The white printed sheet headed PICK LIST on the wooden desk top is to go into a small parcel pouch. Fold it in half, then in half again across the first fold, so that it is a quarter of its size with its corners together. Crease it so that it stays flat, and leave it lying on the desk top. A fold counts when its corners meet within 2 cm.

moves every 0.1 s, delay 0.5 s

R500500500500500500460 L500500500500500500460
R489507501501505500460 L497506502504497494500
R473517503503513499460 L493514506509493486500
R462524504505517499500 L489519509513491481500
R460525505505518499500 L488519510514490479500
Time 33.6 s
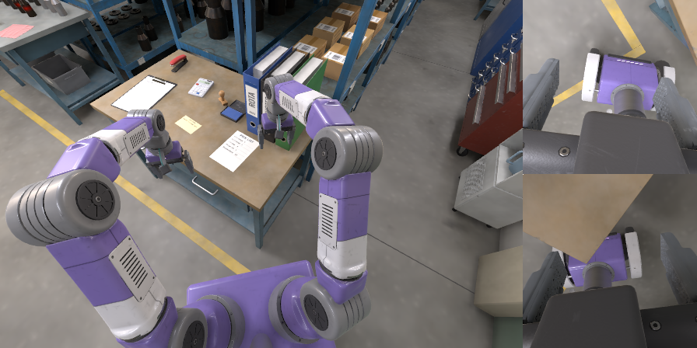C557 R512651382500600500598500519094e538576314 L426656354500600500598500519094e430570284

R462525504505519499500 L489518509514490478500
R462525505505519499500 L489518510515490479500
R461525505505518499500 L487518510515489479500
R461525504505518499460 L487517509514489479500
R463525504505519499460 L487516509515489479500
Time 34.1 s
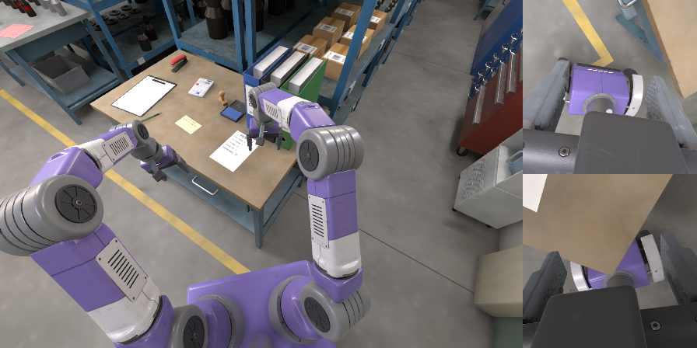C557 R498660384502600505600498496094e528580316 L423663357524595518591472529061e420573281

R465526505505519499460 L486516510515490479500
R470528506505517499469 L485516510515490478500
R475529507505515500500 L485515509515489478500
R483528507503510500500 L485514508514489479500
R491527507502504500500 L485514508514490479500
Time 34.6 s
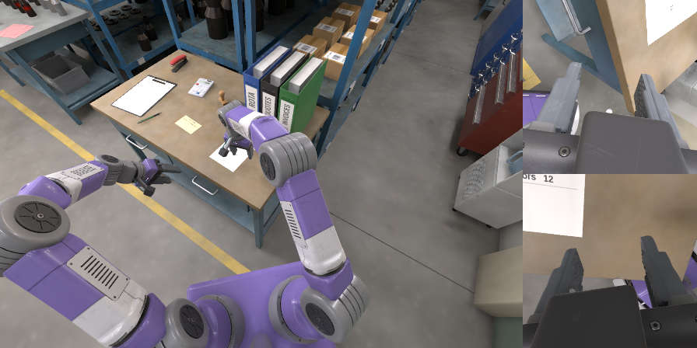C557 R477674386508599512592498461047e508591318 L416673362551571548566432532054e400585276

R499529509 L484515509515490479500
R504531510 L483515508515489479500
R505523507 L487511505511491485500
R502510503 L494504502505496493500
hold
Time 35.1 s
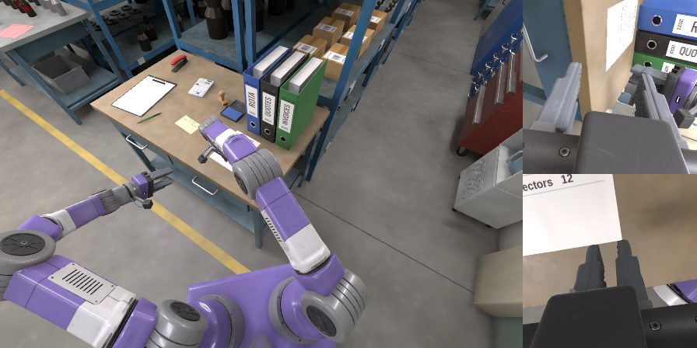C557 R465690390513598517581500441016e496608321 L408681367561532573527406519054e382611270

hold
hold
L500501500
hold
R500502500
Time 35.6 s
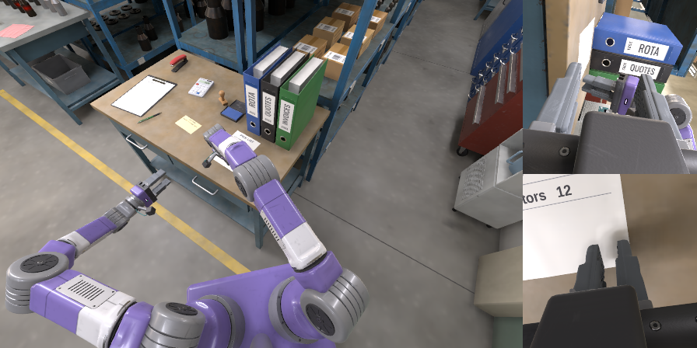C557 R467699393512598517581500441016e496615323 L403685370556506583504400505054e377630267

R499504501
R498506501
R498506500
R499505500
R499505501
R500506500
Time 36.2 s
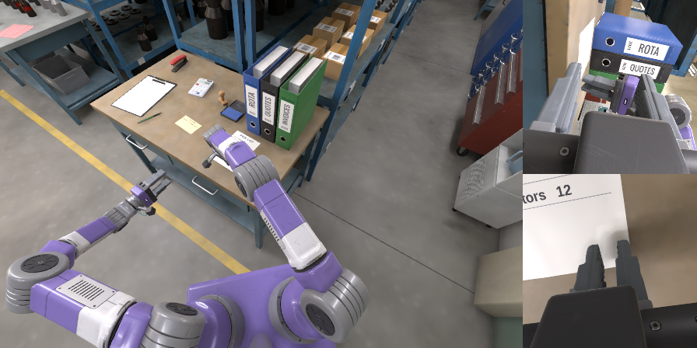C557 R467700393512598517581500441016e496616324 L403685370556507583504400506054e377630267

R500506500
R500500500
hold
hold
hold
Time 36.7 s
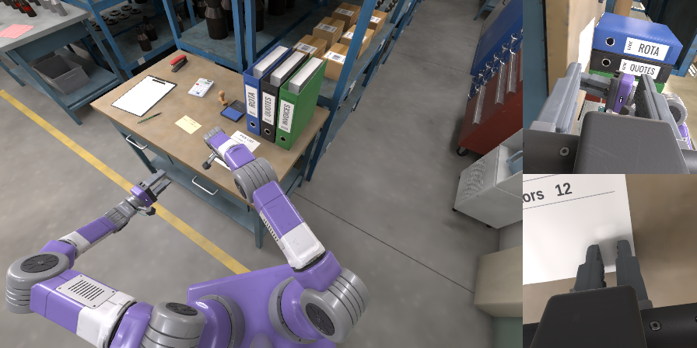C557 R466703394512598517581500441016e495618324 L403685370556507583504400506054e377630267

hold
hold
R501501500 L507507500
R501502499 L514513500
R503503498499494500500 L517515500
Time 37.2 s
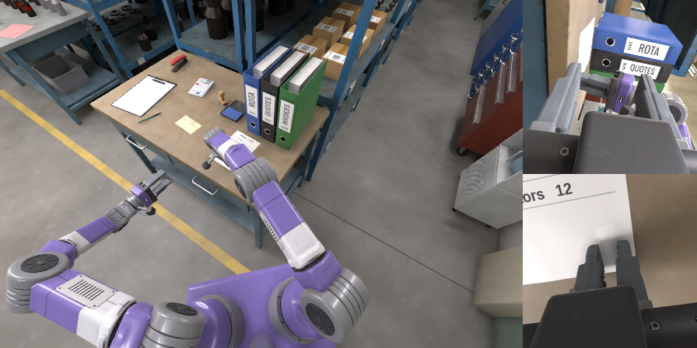C557 R466702393512598517581500441016e495618324 L403685370556507583504400506054e377630267

R504503496499487500500 L517515499
R507503494500482500500 L517515499
R507503492500479500500 L516515500
R508503491500476499500 L516514501
R509503491500475499500 L516513502
R509502490500473500500 L516512504
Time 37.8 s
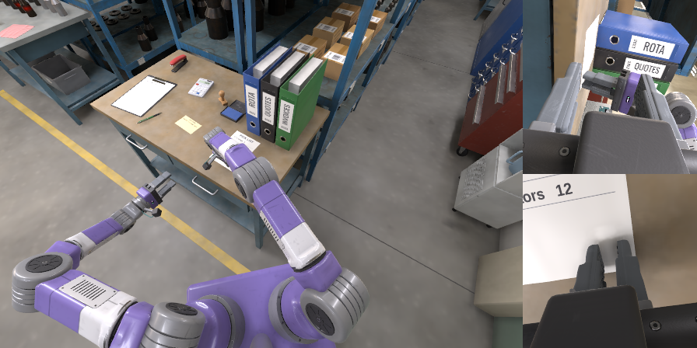C557 R466703393511598517584500446016e497615324 L409691370556507583504400505054e377635268

R509502489502472500500 L516511505
R509502489505472500500 L514508506
R509502488506471501500 L511505507
R510502487507471502500 L510504509
R510502487508472503500 L511503510
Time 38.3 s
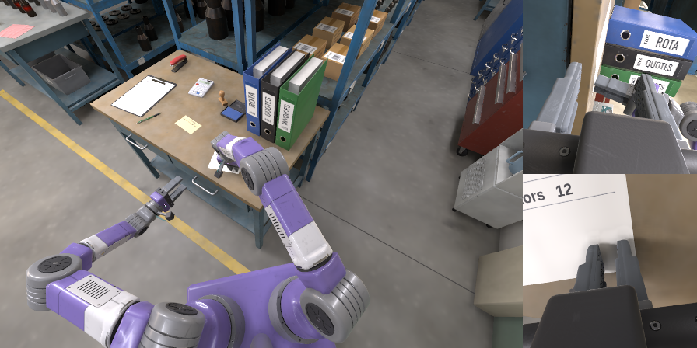C557 R470703389503598521599500486016e504604324 L418698370556506583504400505054e378642269

R509501487507473503500 L511502511
R509502488506474504500 L510502512
R509502489504475504500 L510502512
R509502489503477503500 L511502512
R508502490502480502500 L510502512
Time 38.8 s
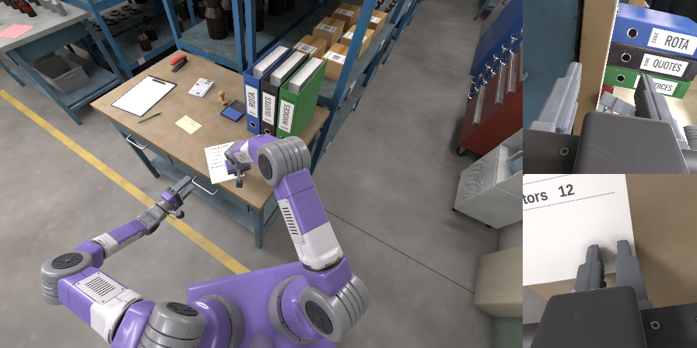C557 R475702383487595530592500539016e515593322 L425702374556507583504400505054e380647273

R506502492500484501500 L510501511
R504502496500491500500 L506500507
hold
R501502499499499500500 L499500500
R501502499
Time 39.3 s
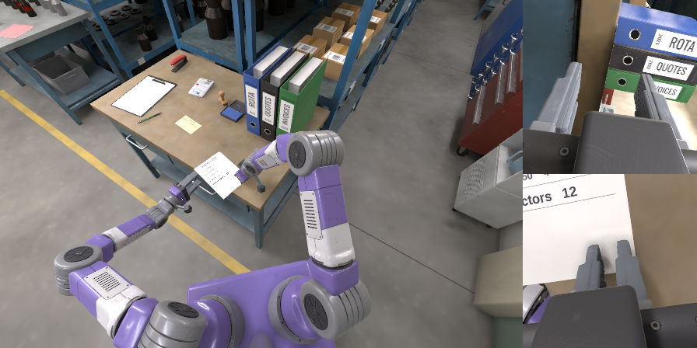C557 R478702377469590529568500573016e530591325 L430703380556507583504400505054e382649277

hold
hold
L500500500500500500460
L500500500500500500460
L500500500500500500460
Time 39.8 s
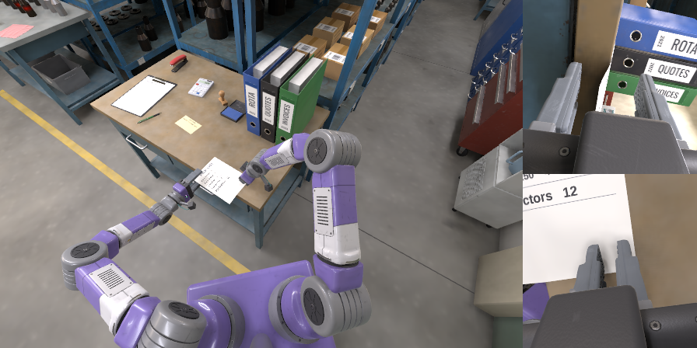C557 R480702375464590524556500583016e539594327 L433703383556507583504400505054e384651279

L500501500500500500460
L500501500500500500467
hold
hold
hold
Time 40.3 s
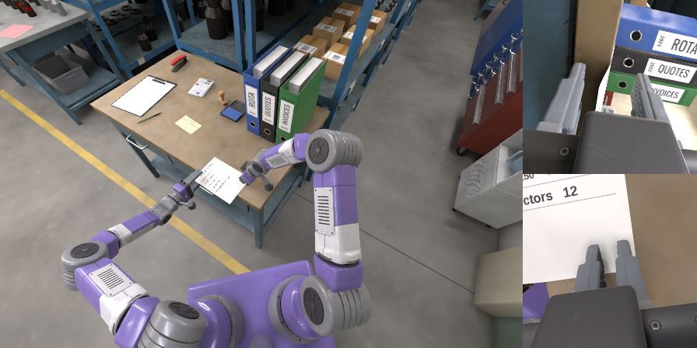C557 R480702375464590524556500583016e539594327 L433703383556507583504400505033e384651279

hold
hold
hold
hold
hold
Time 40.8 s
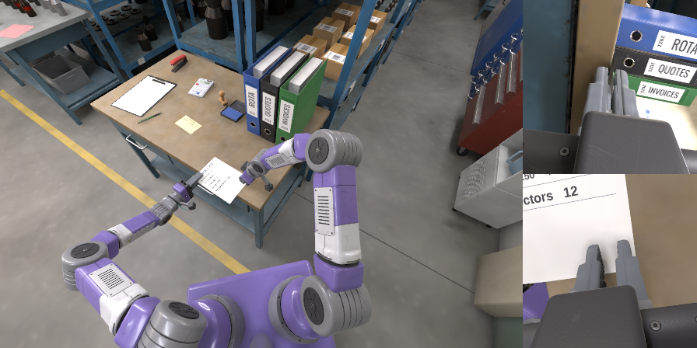C557 R480702375464590524556500583016e539594327 L433703383556507583504400505006e384651279

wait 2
L500498500501500502500
R500503500 L501491500507500510500
L502484499513500519500
L504481497516500523500
L506481497517500524500
R501503501 L508482497518501524500
R502503502 L511483496518501524500
R504503505 L514485497517501524500
R505503507 L517486498517501523500
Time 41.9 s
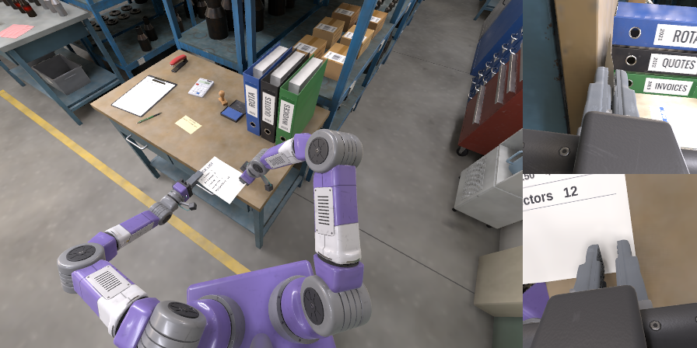C557 R480702375464590524556500583016e539594327 L433698382554506584523403492006e382650275

R507503508 L519487498518501523500
R507503508 L521489498518501524500
R507503510 L523490498517502524500e511534491
R508503511 L524493499517502524500e514535493
R508503511 L523495499517501524500e514529497
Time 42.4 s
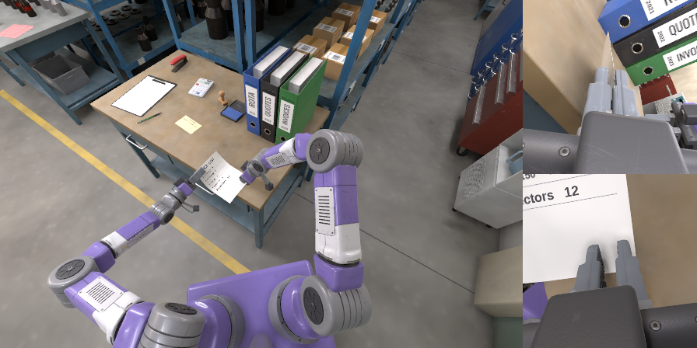C557 R481702377463590524556500583016e541595328 L439689380553503584562431463006e381657268

R508503510 L524497498517502524500e513522500
R508503509 L525499497516502524500
R507503509 L525500497516502525500
R506503508 L524503496516502525500
R506503508 L522506495516502524500
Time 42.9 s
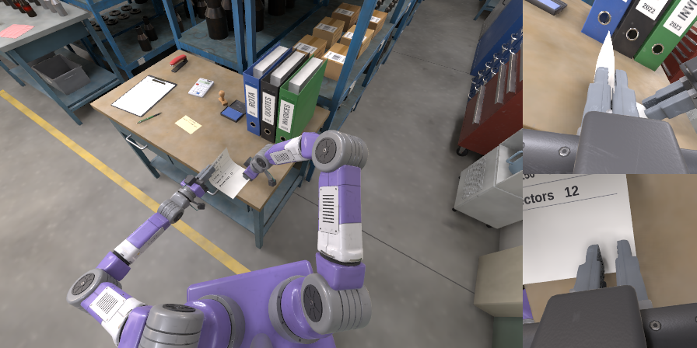C557 R484702382464590524556500583016e545598329 L451683379556499583581480445006e386674264

R505503505 L520508493516502524500
R503503503 L517509492516502525500e502501503
R502503502 L515510492515501525500e500498503
L514512492516501526500e499498503
L512514493516501525500e499498503
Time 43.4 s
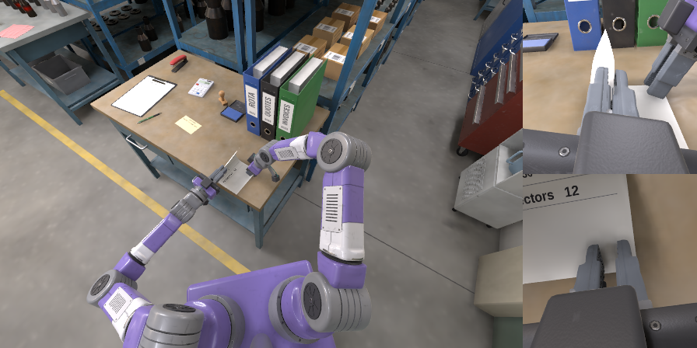C557 R487702386463590524556500583016e548601330 L463683378558500581578530444006e391679266

L510515493516501524500e498495504
L508516494516500525500e498492507
L506516496516500525500e497488510
R502500500 L505515498516500525500e495482516
R503496498 L502514499515500523500e495476521
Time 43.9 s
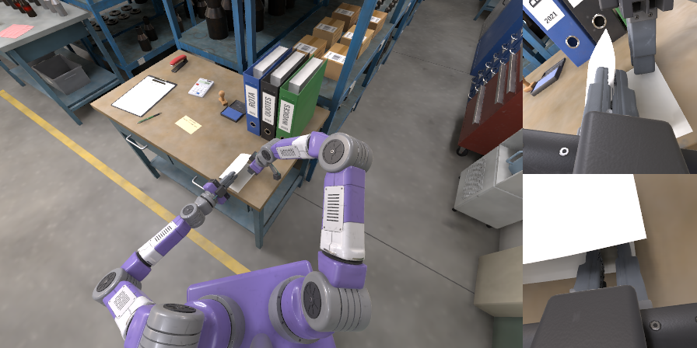C557 R488702387463590524556500583016e549602331 L473688373560503580551576459006e392681267

R509490494 L501510499509500514500e497481516
R516484490 L500505500e499491508
R518480489 Le500498503
R513477491500500499500 L500502500
R499473497497500495500
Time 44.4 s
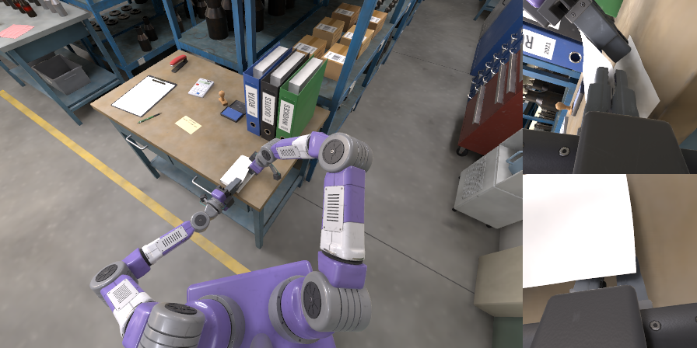C557 R489701387464590524556501583016e550601330 L477698370558506581504599489006e390673274

R483472502494500492500
R470482505492501489500
R462495506491502488500
R458503508492502488500
R458505508492502488500
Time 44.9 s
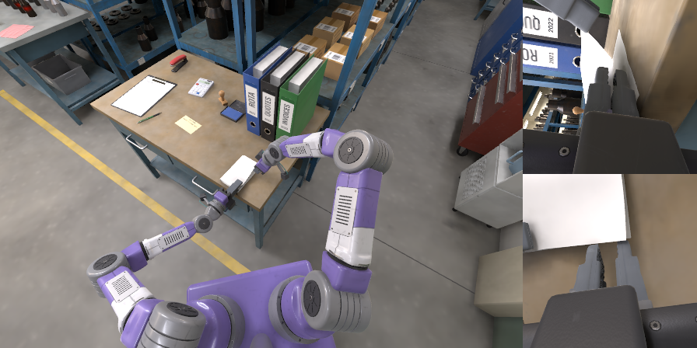C557 R496691382465591524556500583016e554591324 L477699370557507582496600495006e390670276

R462508507493502489500
R468512506494501491500
R479517505497501495500
R489522505
R495525505
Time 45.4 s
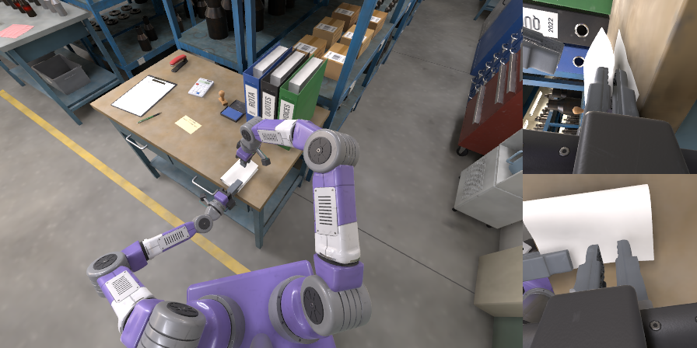C557 R477685386485598510558501581016e529599330 L477699370557507582496600495006e390670276

R495525504
R497520502
R499515501
R500510501
R500507501
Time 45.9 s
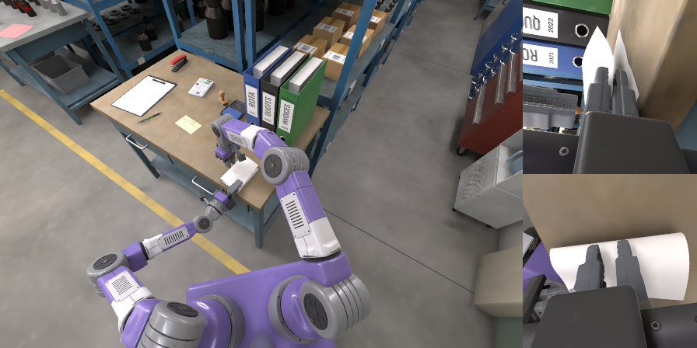C557 R465694388496600503560500580016e513616332 L477699370557507582496600495006e390670276

hold
hold
hold
hold
hold
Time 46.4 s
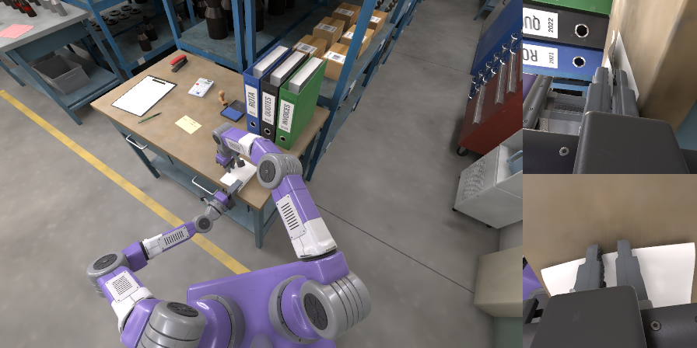C557 R464703389496600503560500580016e511621332 L477699370557507582496600495006e390670276

hold
L500501500500500500510
L500500500500500500507
L500499500
L500498500
L500501500
L499500500
L497500495
L493500489
L487500481499500498500
R500502500 L482500474497500495500
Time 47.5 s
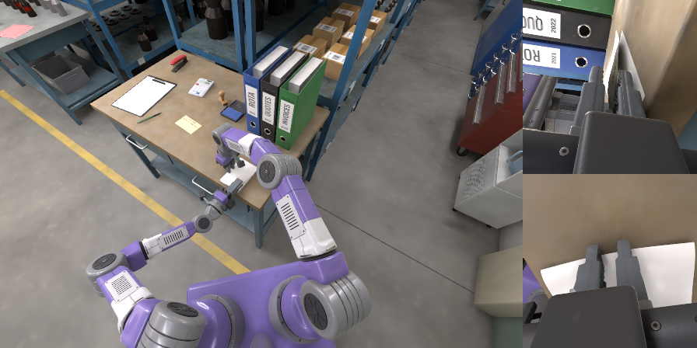C557 R464703389496600503560500580016e511621332 L477698370557506582496600495012e390669277

R500498500 L480499469491501488500
R500492500 L480498469486501479500e497523441
R500483500 L483497474482500472500e513541433
R501479501 L485497479480500470500e528549437
R507482510500500501500 L486497488482499473500
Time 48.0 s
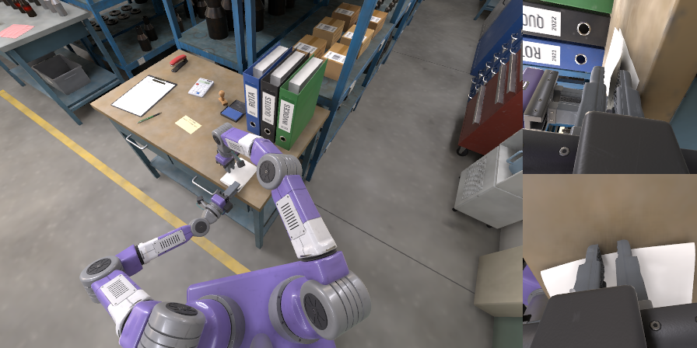C557 R464703389496600503560500580016e511621332 L473698364557506582498600493013e385670267

R513488520501500502500 L486498497485499476500
R516499524502500503500 L486499502486499478500
R515509523502500503500 L485500502486498478500
R509515514 L485500502486498478500
R503518505 L485500502486498477500
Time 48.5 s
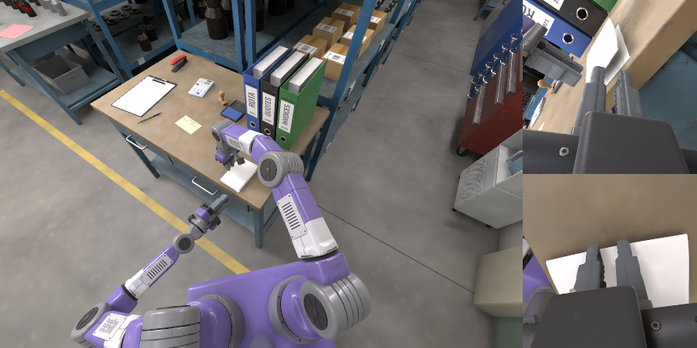C557 R464696390496600503560500580016e512617332 L463697350560505580541584465013e391686237

R500515501 L482499502484498474500
R500511500 L481500503481498471500
R500508500 L482501504482498473500
R500506500 L486501504484498477500
L489501504485498479500
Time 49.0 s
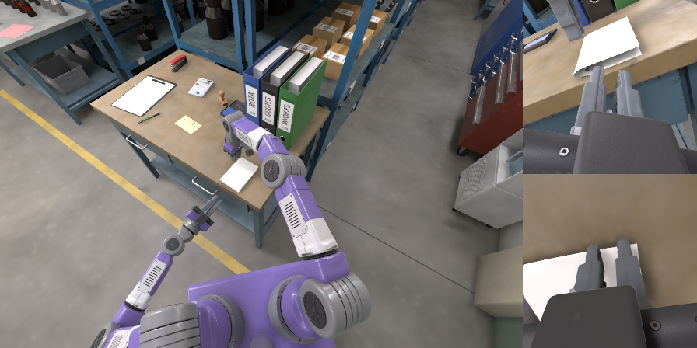C557 R471699400492600505560501580016e514625334 L455697350559502581571547448013e396691231

L490501504485499479500
R500498500 L490501504485499479500
R500492500 L490502505485499479500
R500484500 L490502505485499479500
R497479496 L490501505485499479500
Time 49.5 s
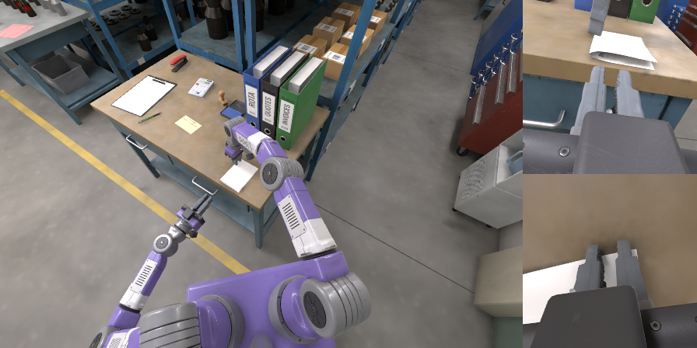C557 R471703400492599506560500580016e513627334 L446697352556500583583490445013e393688232

R485482478499500499500e506474497 L489502506482499475500
R472488459499500498500e501466494 L488503507480499471500
R466498451498500497500e491471489 L489502506481499473500
R469508453498500497500 L489502506483499477500
R482516471 L490502506485499479500
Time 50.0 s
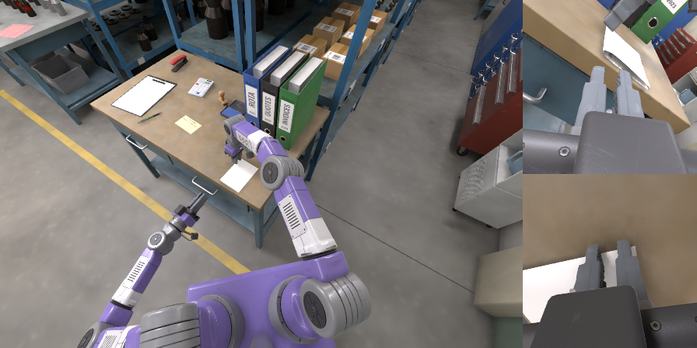C557 R471698400492599506560500580016e514623334 L440697354555502584570444456013e389683234

R494518490 L491502506485499480500
R500515499499500500500 L491502505485499480500
R501511501 L492501505486499481500
R500508500 L495501503492499488500
R500506501
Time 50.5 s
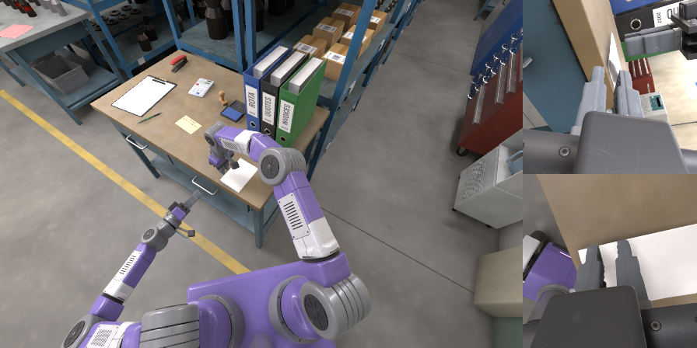C557 R456697378496600504560500580016e511611330 L434699358555505583533407484013e385677239

R500503501
hold
R500498500
R500492500
R500484500
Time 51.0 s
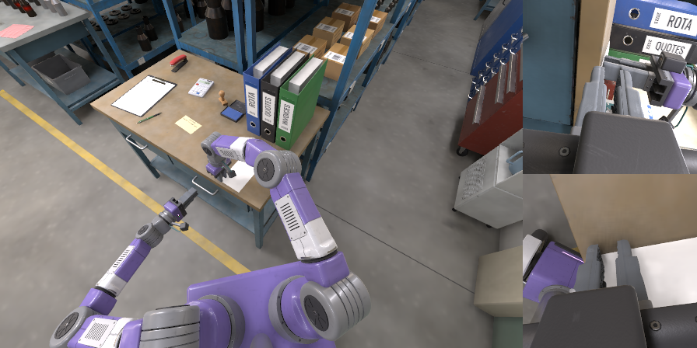C557 R456703378496600503560500580016e509615330 L430700360556506583504400505013e382673242

R501480499500502500500
R507485496499517500500
R514491493499532499500
R516494490499539499500 L500500500
R515495489498540499500
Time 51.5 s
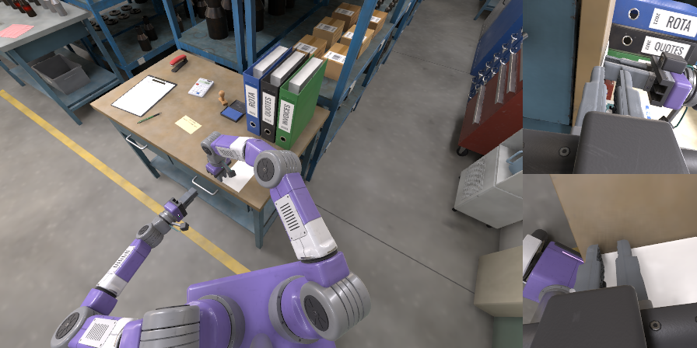C557 R456701378496600503560500580016e510612330 L430700360555506583504400505013e382673241

R515498487497540499500
R513501485498540500500
R511504481498540500500
R510506478497540500500e501487493
R509508478497541500500e501488493
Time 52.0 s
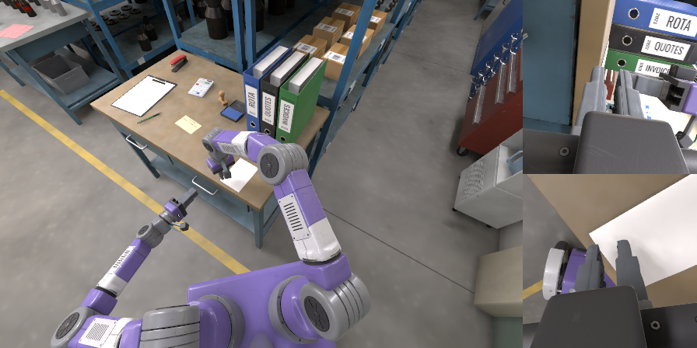C557 R462694374498600503590500543016e513602327 L430699360556506583504400505013e382674242

R508508479498538500500
R505504487499523500500
hold
hold
hold
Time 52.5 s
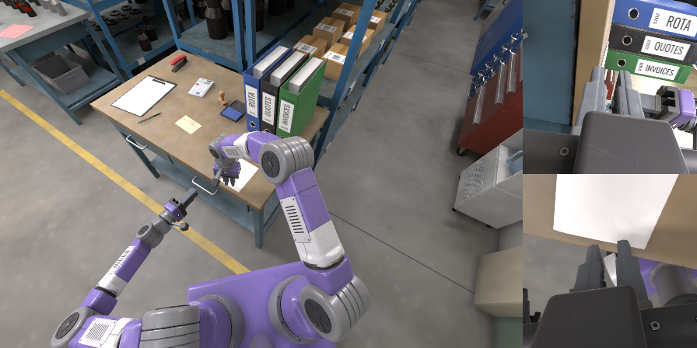C557 R468696364499600499595500469016e513594322 L430699360556506583504400505013e382673242

R499506503500500500500 L502501502499500500540
R498512506 L505502505499500500540
R499513505 L506503506500500500540
R500510502 L505503506500500500540
R500506500 L505502506500500500538
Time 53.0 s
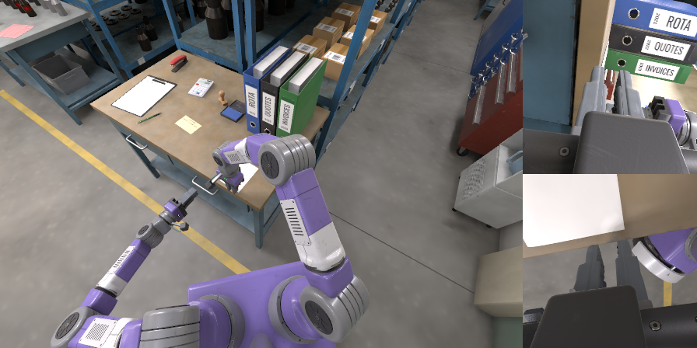C557 R470698360499600498582500443016e512592321 L430700360556506583504400505013e382674241

R500504499500499500500 L505502506
R501502500500494500500 L505502506
R503502499500487500500 L505501505
R505502499500482500500 L505501505
R506502499499479500500 L505501506
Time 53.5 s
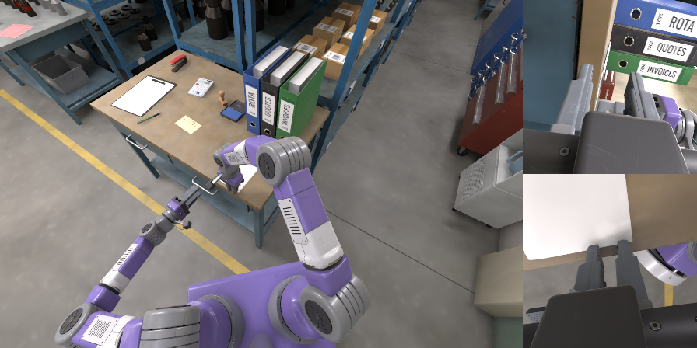C557 R469703361499600498582500443016e511596323 L433701363556507583504400506048e383675245

R507502500499477500500 L505501506
R507502500500475500500 L505501506
R508502500500474500500 L505501506
R507502500499473500500 L505501506
R508502500499472500500 L505501505
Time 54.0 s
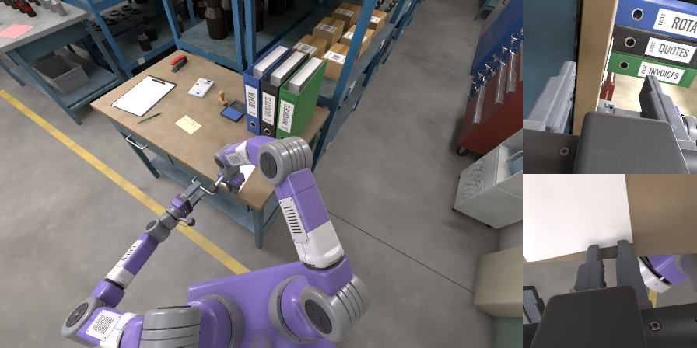C557 R471703361499600498592500461016e513596324 L436701366556507583504400506065e384676248

R508502501500471500500 L505500505
R508502501500471500500 L505500506
R508502502500472499500 L505501506
R508502502500473499500 L505501506
R507502502499474500500 L504501506
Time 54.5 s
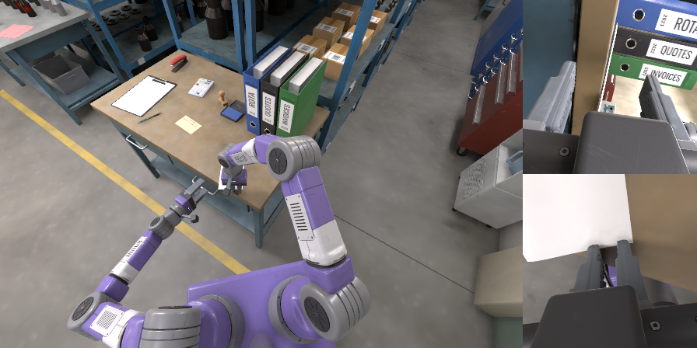C557 R474703361500600497600500508016e519597326 L439702369556507583504400506065e386678251

R507502502499476500500e511506505 L505501506
R506502502500478500500e510506505 L506500506
R505502501500481499500 L505500505
R505502501500484499500 L504501505
R503502501500490500500
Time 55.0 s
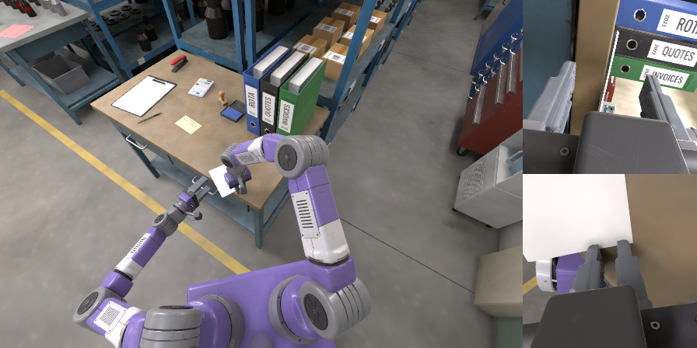C557 R478703362501600498582500557016e524598328 L441702372556507583504400506065e387679255

hold
L500500500
hold
L500500501500500500460
L500500501500500500460
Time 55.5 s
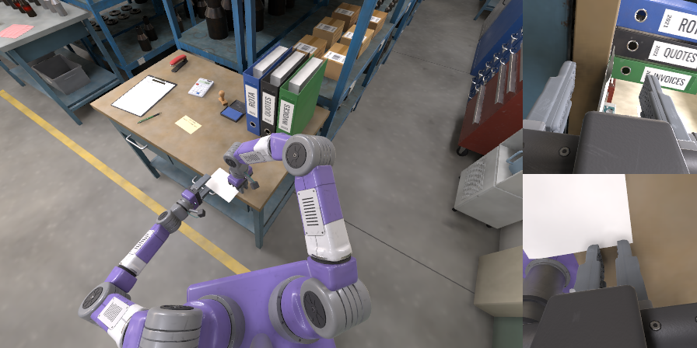C557 R480703363502600499557500582016e528599329 L444702375556507583504400506065e388680258

L500500500500500500460
hold
hold
L500500500500500500460
L500500500500500500465
hold
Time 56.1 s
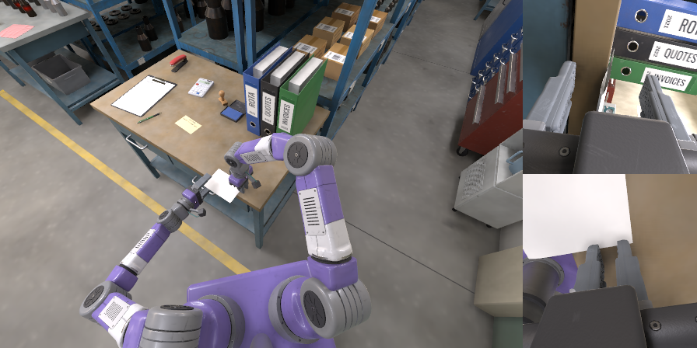C557 R480703363502600499556500583016e528599329 L444702375556507583504400506064e388680258

hold
hold
hold
hold
hold
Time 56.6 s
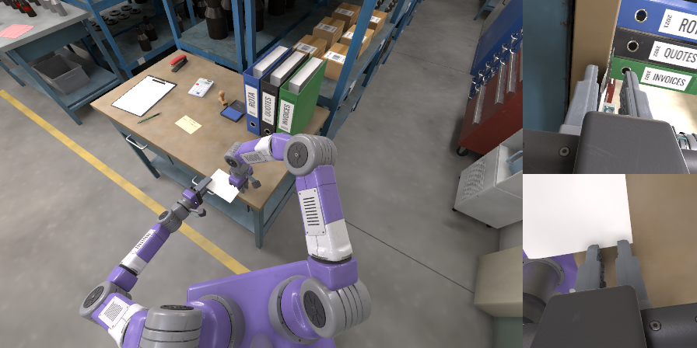C557 R480703364502600499556500583016e528599329 L444702375556507583504400506024e388680258

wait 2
L500499501501500502500
L501494500507500510500
R501503500 L502488499513500519500
L503486498516500523500
L504486498517500524500
R501503501 L506487498517500524500
R502503502 L509488498517501524500
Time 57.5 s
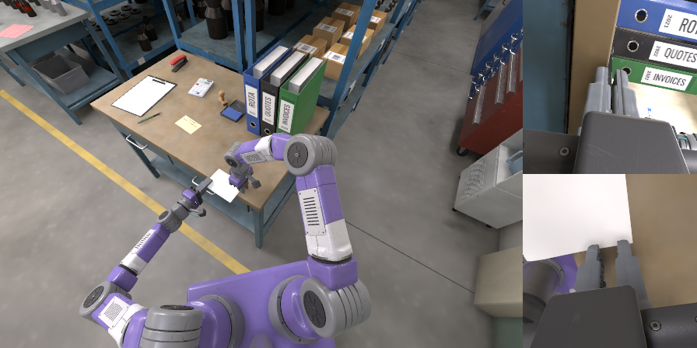C557 R480703363502600499556500583016e528599329 L444702375555507583507400504006e388680257

R504503504 L511489499517501524500
R505503506 L513489500517501523500
R506503507 L516490500517501523500
R506503508 L517492501517501524500
R507503509 L518494501517502524500
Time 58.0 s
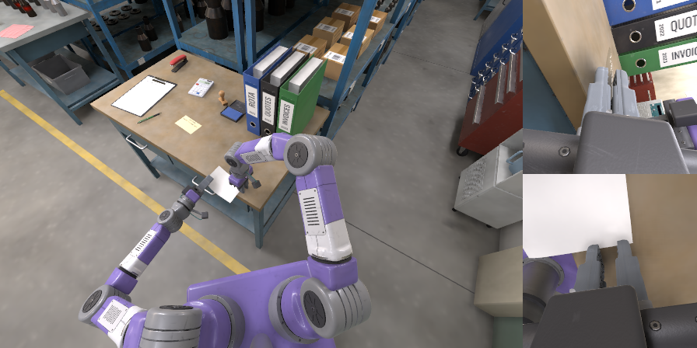C557 R480703364502600499556500583016e528599329 L446694374553505585549416474006e388681255

R508503509 L518495501516502524500
R508503509 L519496501516502524500
R507503509 L519497501516502524500
R507503509 L519499501516502524500
R507503508 L518501500516502524500
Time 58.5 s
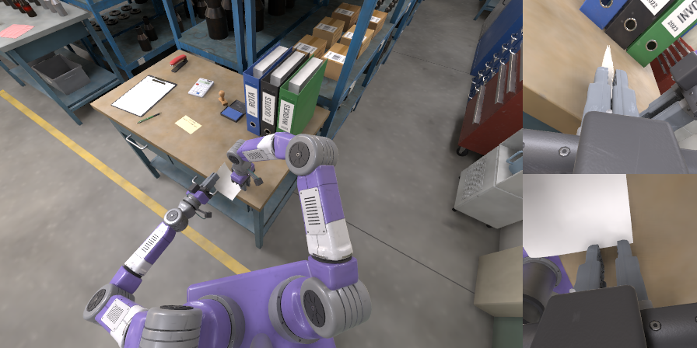C557 R483703368502600499556500583016e529601330 L455689374554501584577459451006e390682258

R506503507 L517503499516502524500
R505503506 L515504498516501524500
R504503504 L514505497515502525500
R503503503 L512506497515502525500
L510508496515501525500e496482514
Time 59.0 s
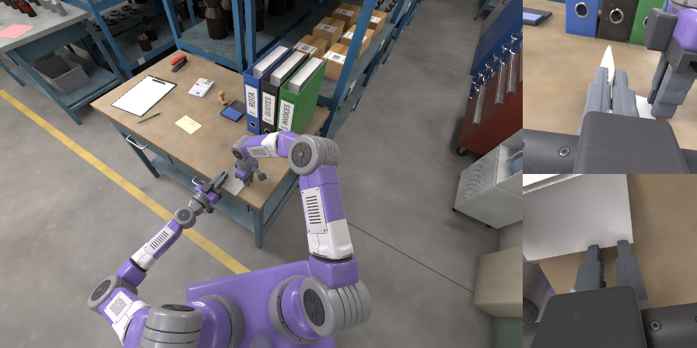C557 R486703372502600499556500583016e531602331 L465687374557500582582513444006e391680264

L509509495515501524500e496482514
L507510496515501524500e497480516
L506511497515500524500e499482516
L504514498511500518500e502493510
L502516499506500510500
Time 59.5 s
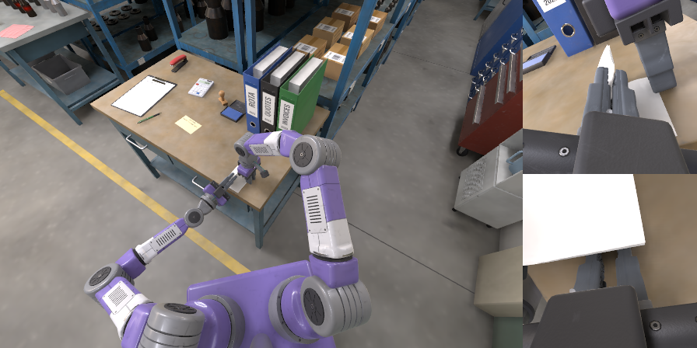C557 R488703375502600499556500583016e532603332 L472690373559502581564560452006e389674270

L501512500503500505500
L501507500502500504500
R501500499
R503497498 L500503500500500502500
R507491496 L501504499503500507500
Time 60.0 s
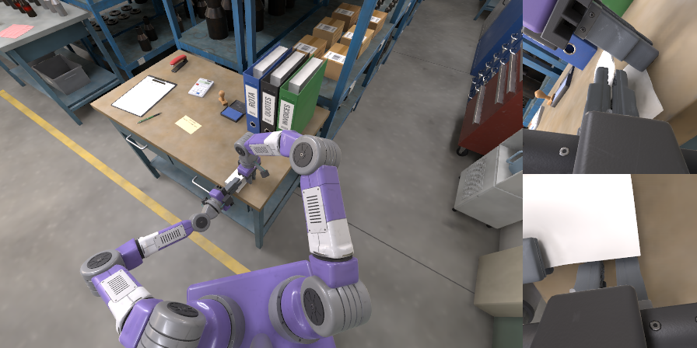C557 R488703375502600499556500583016e532603332 L476696370558505581529592473006e389667277

R509485494 L502504499507500512500
R505472495 L502504498510500515500
R497463499 L502504498510500516500
R481472505500501501500 L502504499507500512500
R467488512501501503500 L501503499504500507500
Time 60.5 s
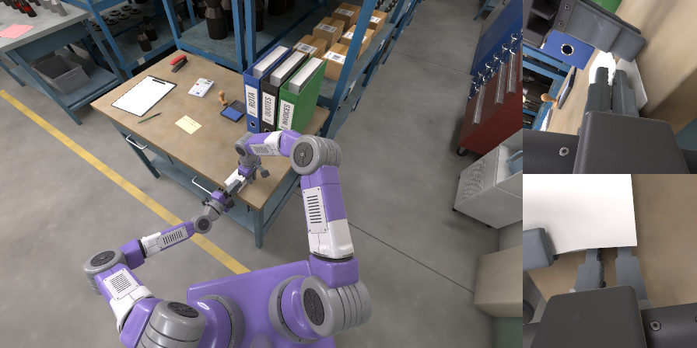C557 R489702374502600499556500583016e533601331 L476698370557506582523595477006e389665279

R458499516502502503500 L500503500502500504500
R458504517503502503500
R468512513502501503500
R481519509501501502500
R491525505
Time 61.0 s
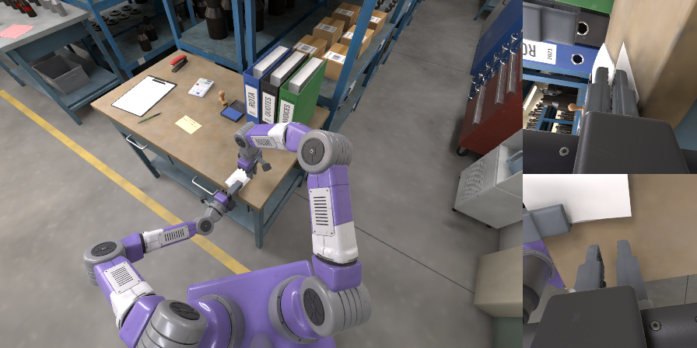C557 R485688374500600499557500582016e531596328 L477699369556506583498600494006e390661284

R496526502
R499522501
R500516501
R501510501
R501507500
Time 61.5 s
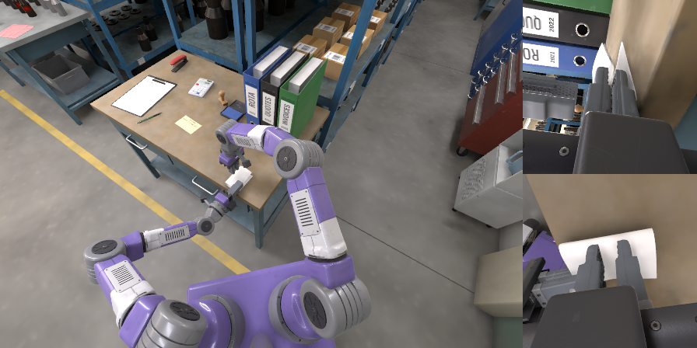C557 R469694381496600502559501581016e520607331 L477699369556506583496600495006e390660284

R500505501
hold
hold
L500502499499500499510
L500501499499500499507
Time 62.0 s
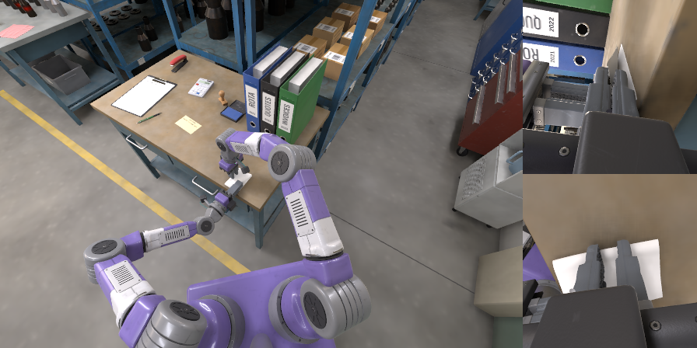C557 R468702381496600502559501581016e519611333 L477699370555506583496600495006e390660284

L500499499
L500501499
L501502499
L500501498
L497500495
L492500490e492501487
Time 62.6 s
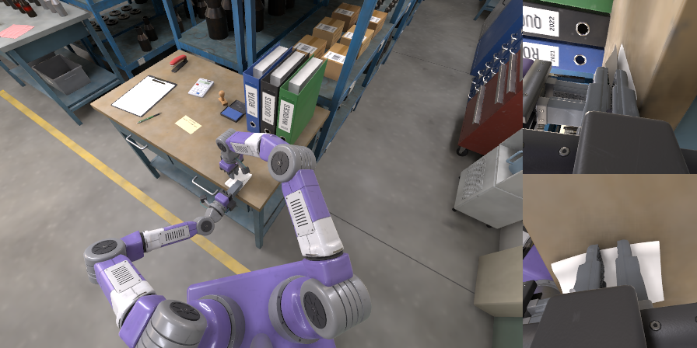C557 R468703381496600502559501581016e519612333 L477698370555506583496600495014e390660284

L486500481499500498500
L481500473497500495500
R500498500 L480499469492501488500
R500492500 L481499470486501479500
R500485500 L483498474482500472500e489510456
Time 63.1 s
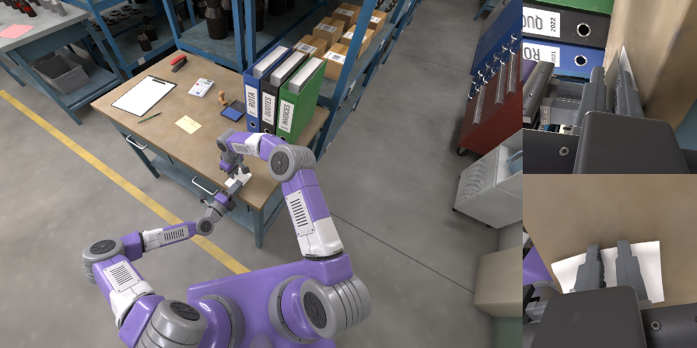C557 R468703381496600502559501581016e519612332 L476698368555507583496600494013e388660281

R501480500 L487497479481500471500e493511460
R504482504 L493498488488500482500e497507476
R506488509 L498500496496500494500
R508499512
R507509511
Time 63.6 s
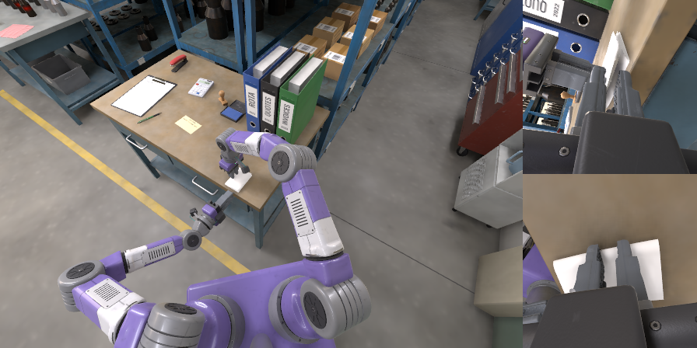C557 R468701381496600502559500581016e519610332 L466698353557507582520596478013e380661261

R504515506
R501517502
R500515501e503511503
R500512501e502509502
R500508500
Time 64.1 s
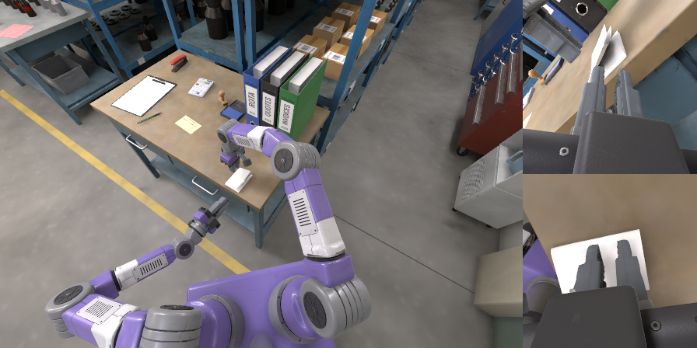C557 R471694384496600502559500581016e521608332 L464697348558506581540585465013e379663254

R500506499
R500505499 L499500500
R500503500
R500499499
R500493499
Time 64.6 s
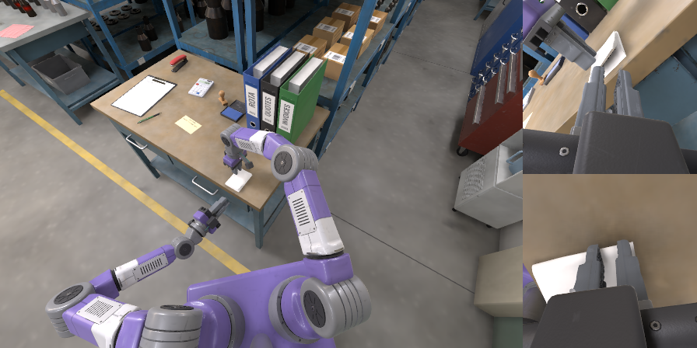C557 R472703386496600503559500581016e520615334 L464697348558506581540585465013e379663254

R500485500
R498479498
R491481487
R484488476
R481498471
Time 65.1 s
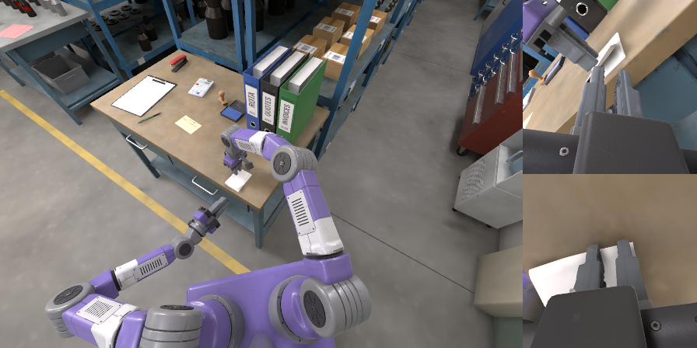C557 R472702386496600502559500581016e521614333 L464697348558506581540585465013e379663254

R481508472
R488515483
R496517494
R500515499
R501512500
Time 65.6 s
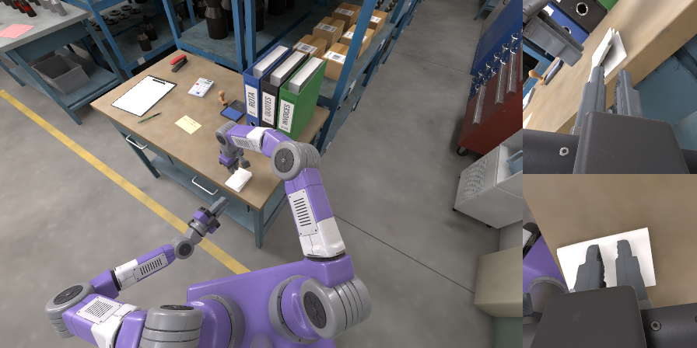C557 R467694379496600503559500581016e519605330 L464697348558506581540585465013e379663255

R500508500
R500507500
R501505502
R503504504
R506504509500500500500
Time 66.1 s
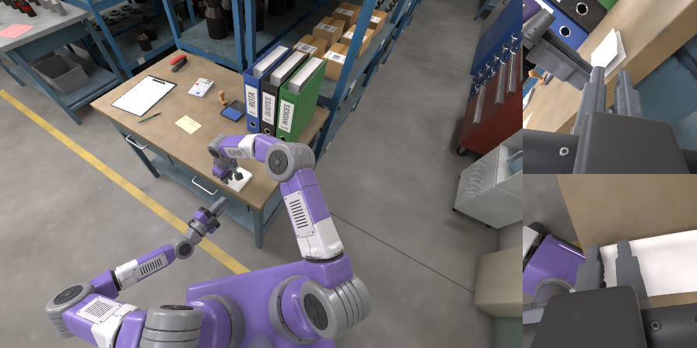C557 R463702373496600503559500581016e517607330 L463697348558506581540585465013e379663254

R509504512
R510504512
R509504511
R505504507
R503503503
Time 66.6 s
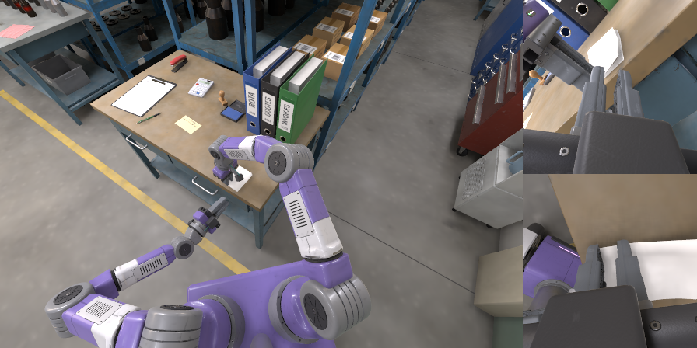C557 R463703374496600503559500581016e517609331 L464697348558506581540585465013e379663255

R501499500
R501493500
R501483500
R500477500
R500484500
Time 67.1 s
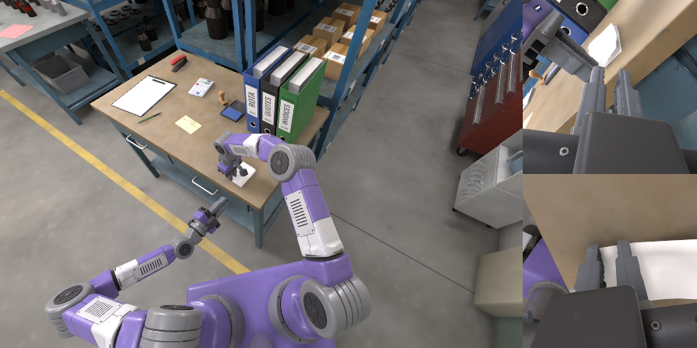C557 R467703379496600503559500581016e518611332 L464697348558506581540585465013e379663255

R500494500
hold
hold
R515489501502500503540 L493497497495500493540
R532479500505500507540 L485495495491500486540
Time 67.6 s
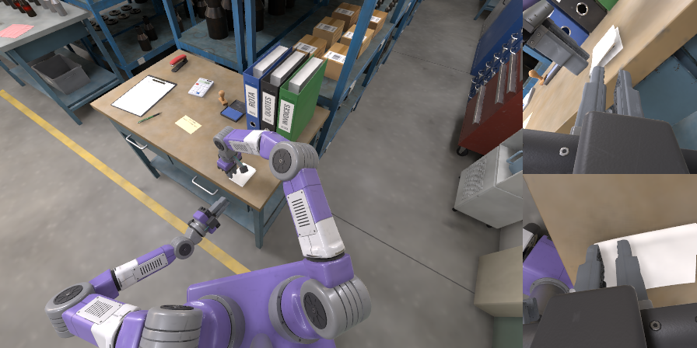C557 R467696379496600503559500581016e520606331 L464697348558506581540585465013e379663255

R541479495506500508540e551465490 L483494493490501484540
R540487489506500508540 L483494493489501484540
R540494485505500508540 L482495494489500484535
R538498482505500508540 L484495494490500485500
R524499488503500505540 L490496496494500491500
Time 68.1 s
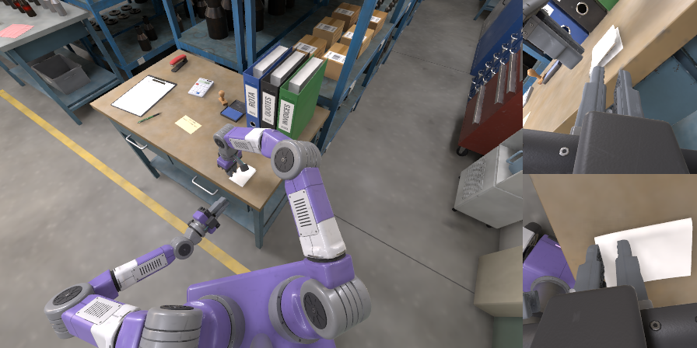C557 R470693379494600504559500581016e523603330 L463697348559505581544582463013e379663253

R508500496501500501538
hold
hold
hold
hold
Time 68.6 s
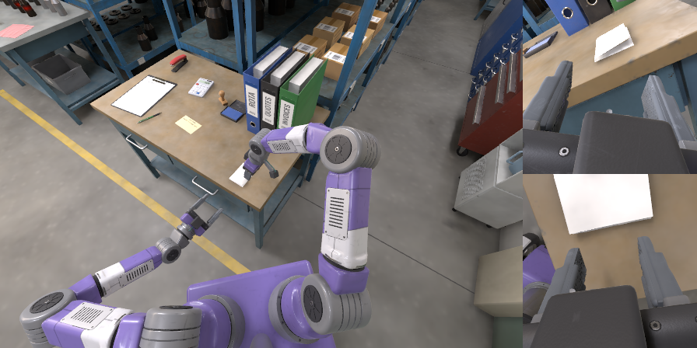C557 R493687372478596516559500581056e549586321 L452693344561504579565556448070e374651250

hold
hold
hold
hold
hold
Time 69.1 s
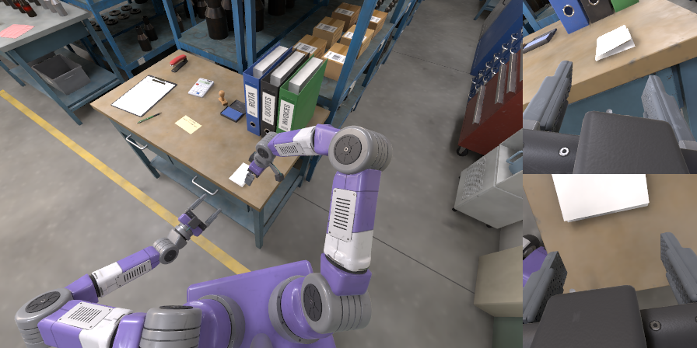C557 R493687372478596516559500581094e549586321 L452693344561504579565555448070e374651250

hold
hold
hold
hold
hold
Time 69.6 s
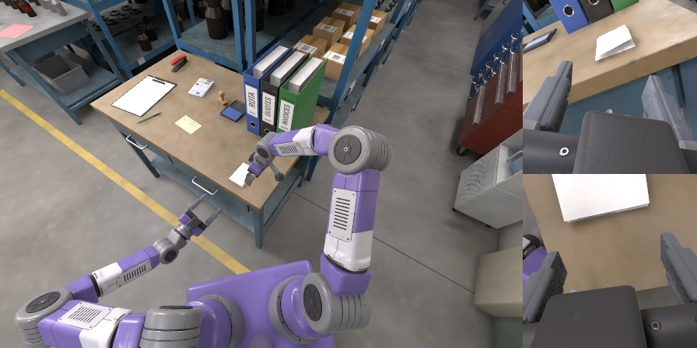C557 R493687372478596516559500581094e549586321 L452693344561504579565555448070e375651250

hold
hold
hold
hold
hold
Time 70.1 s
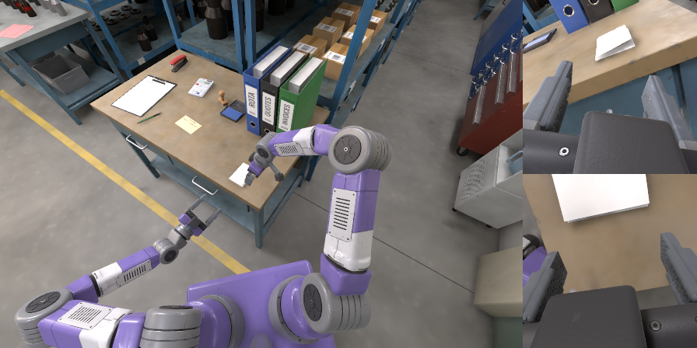C557 R493687372478596516559500581094e549586321 L452693344561504579565555448070e375651250

done
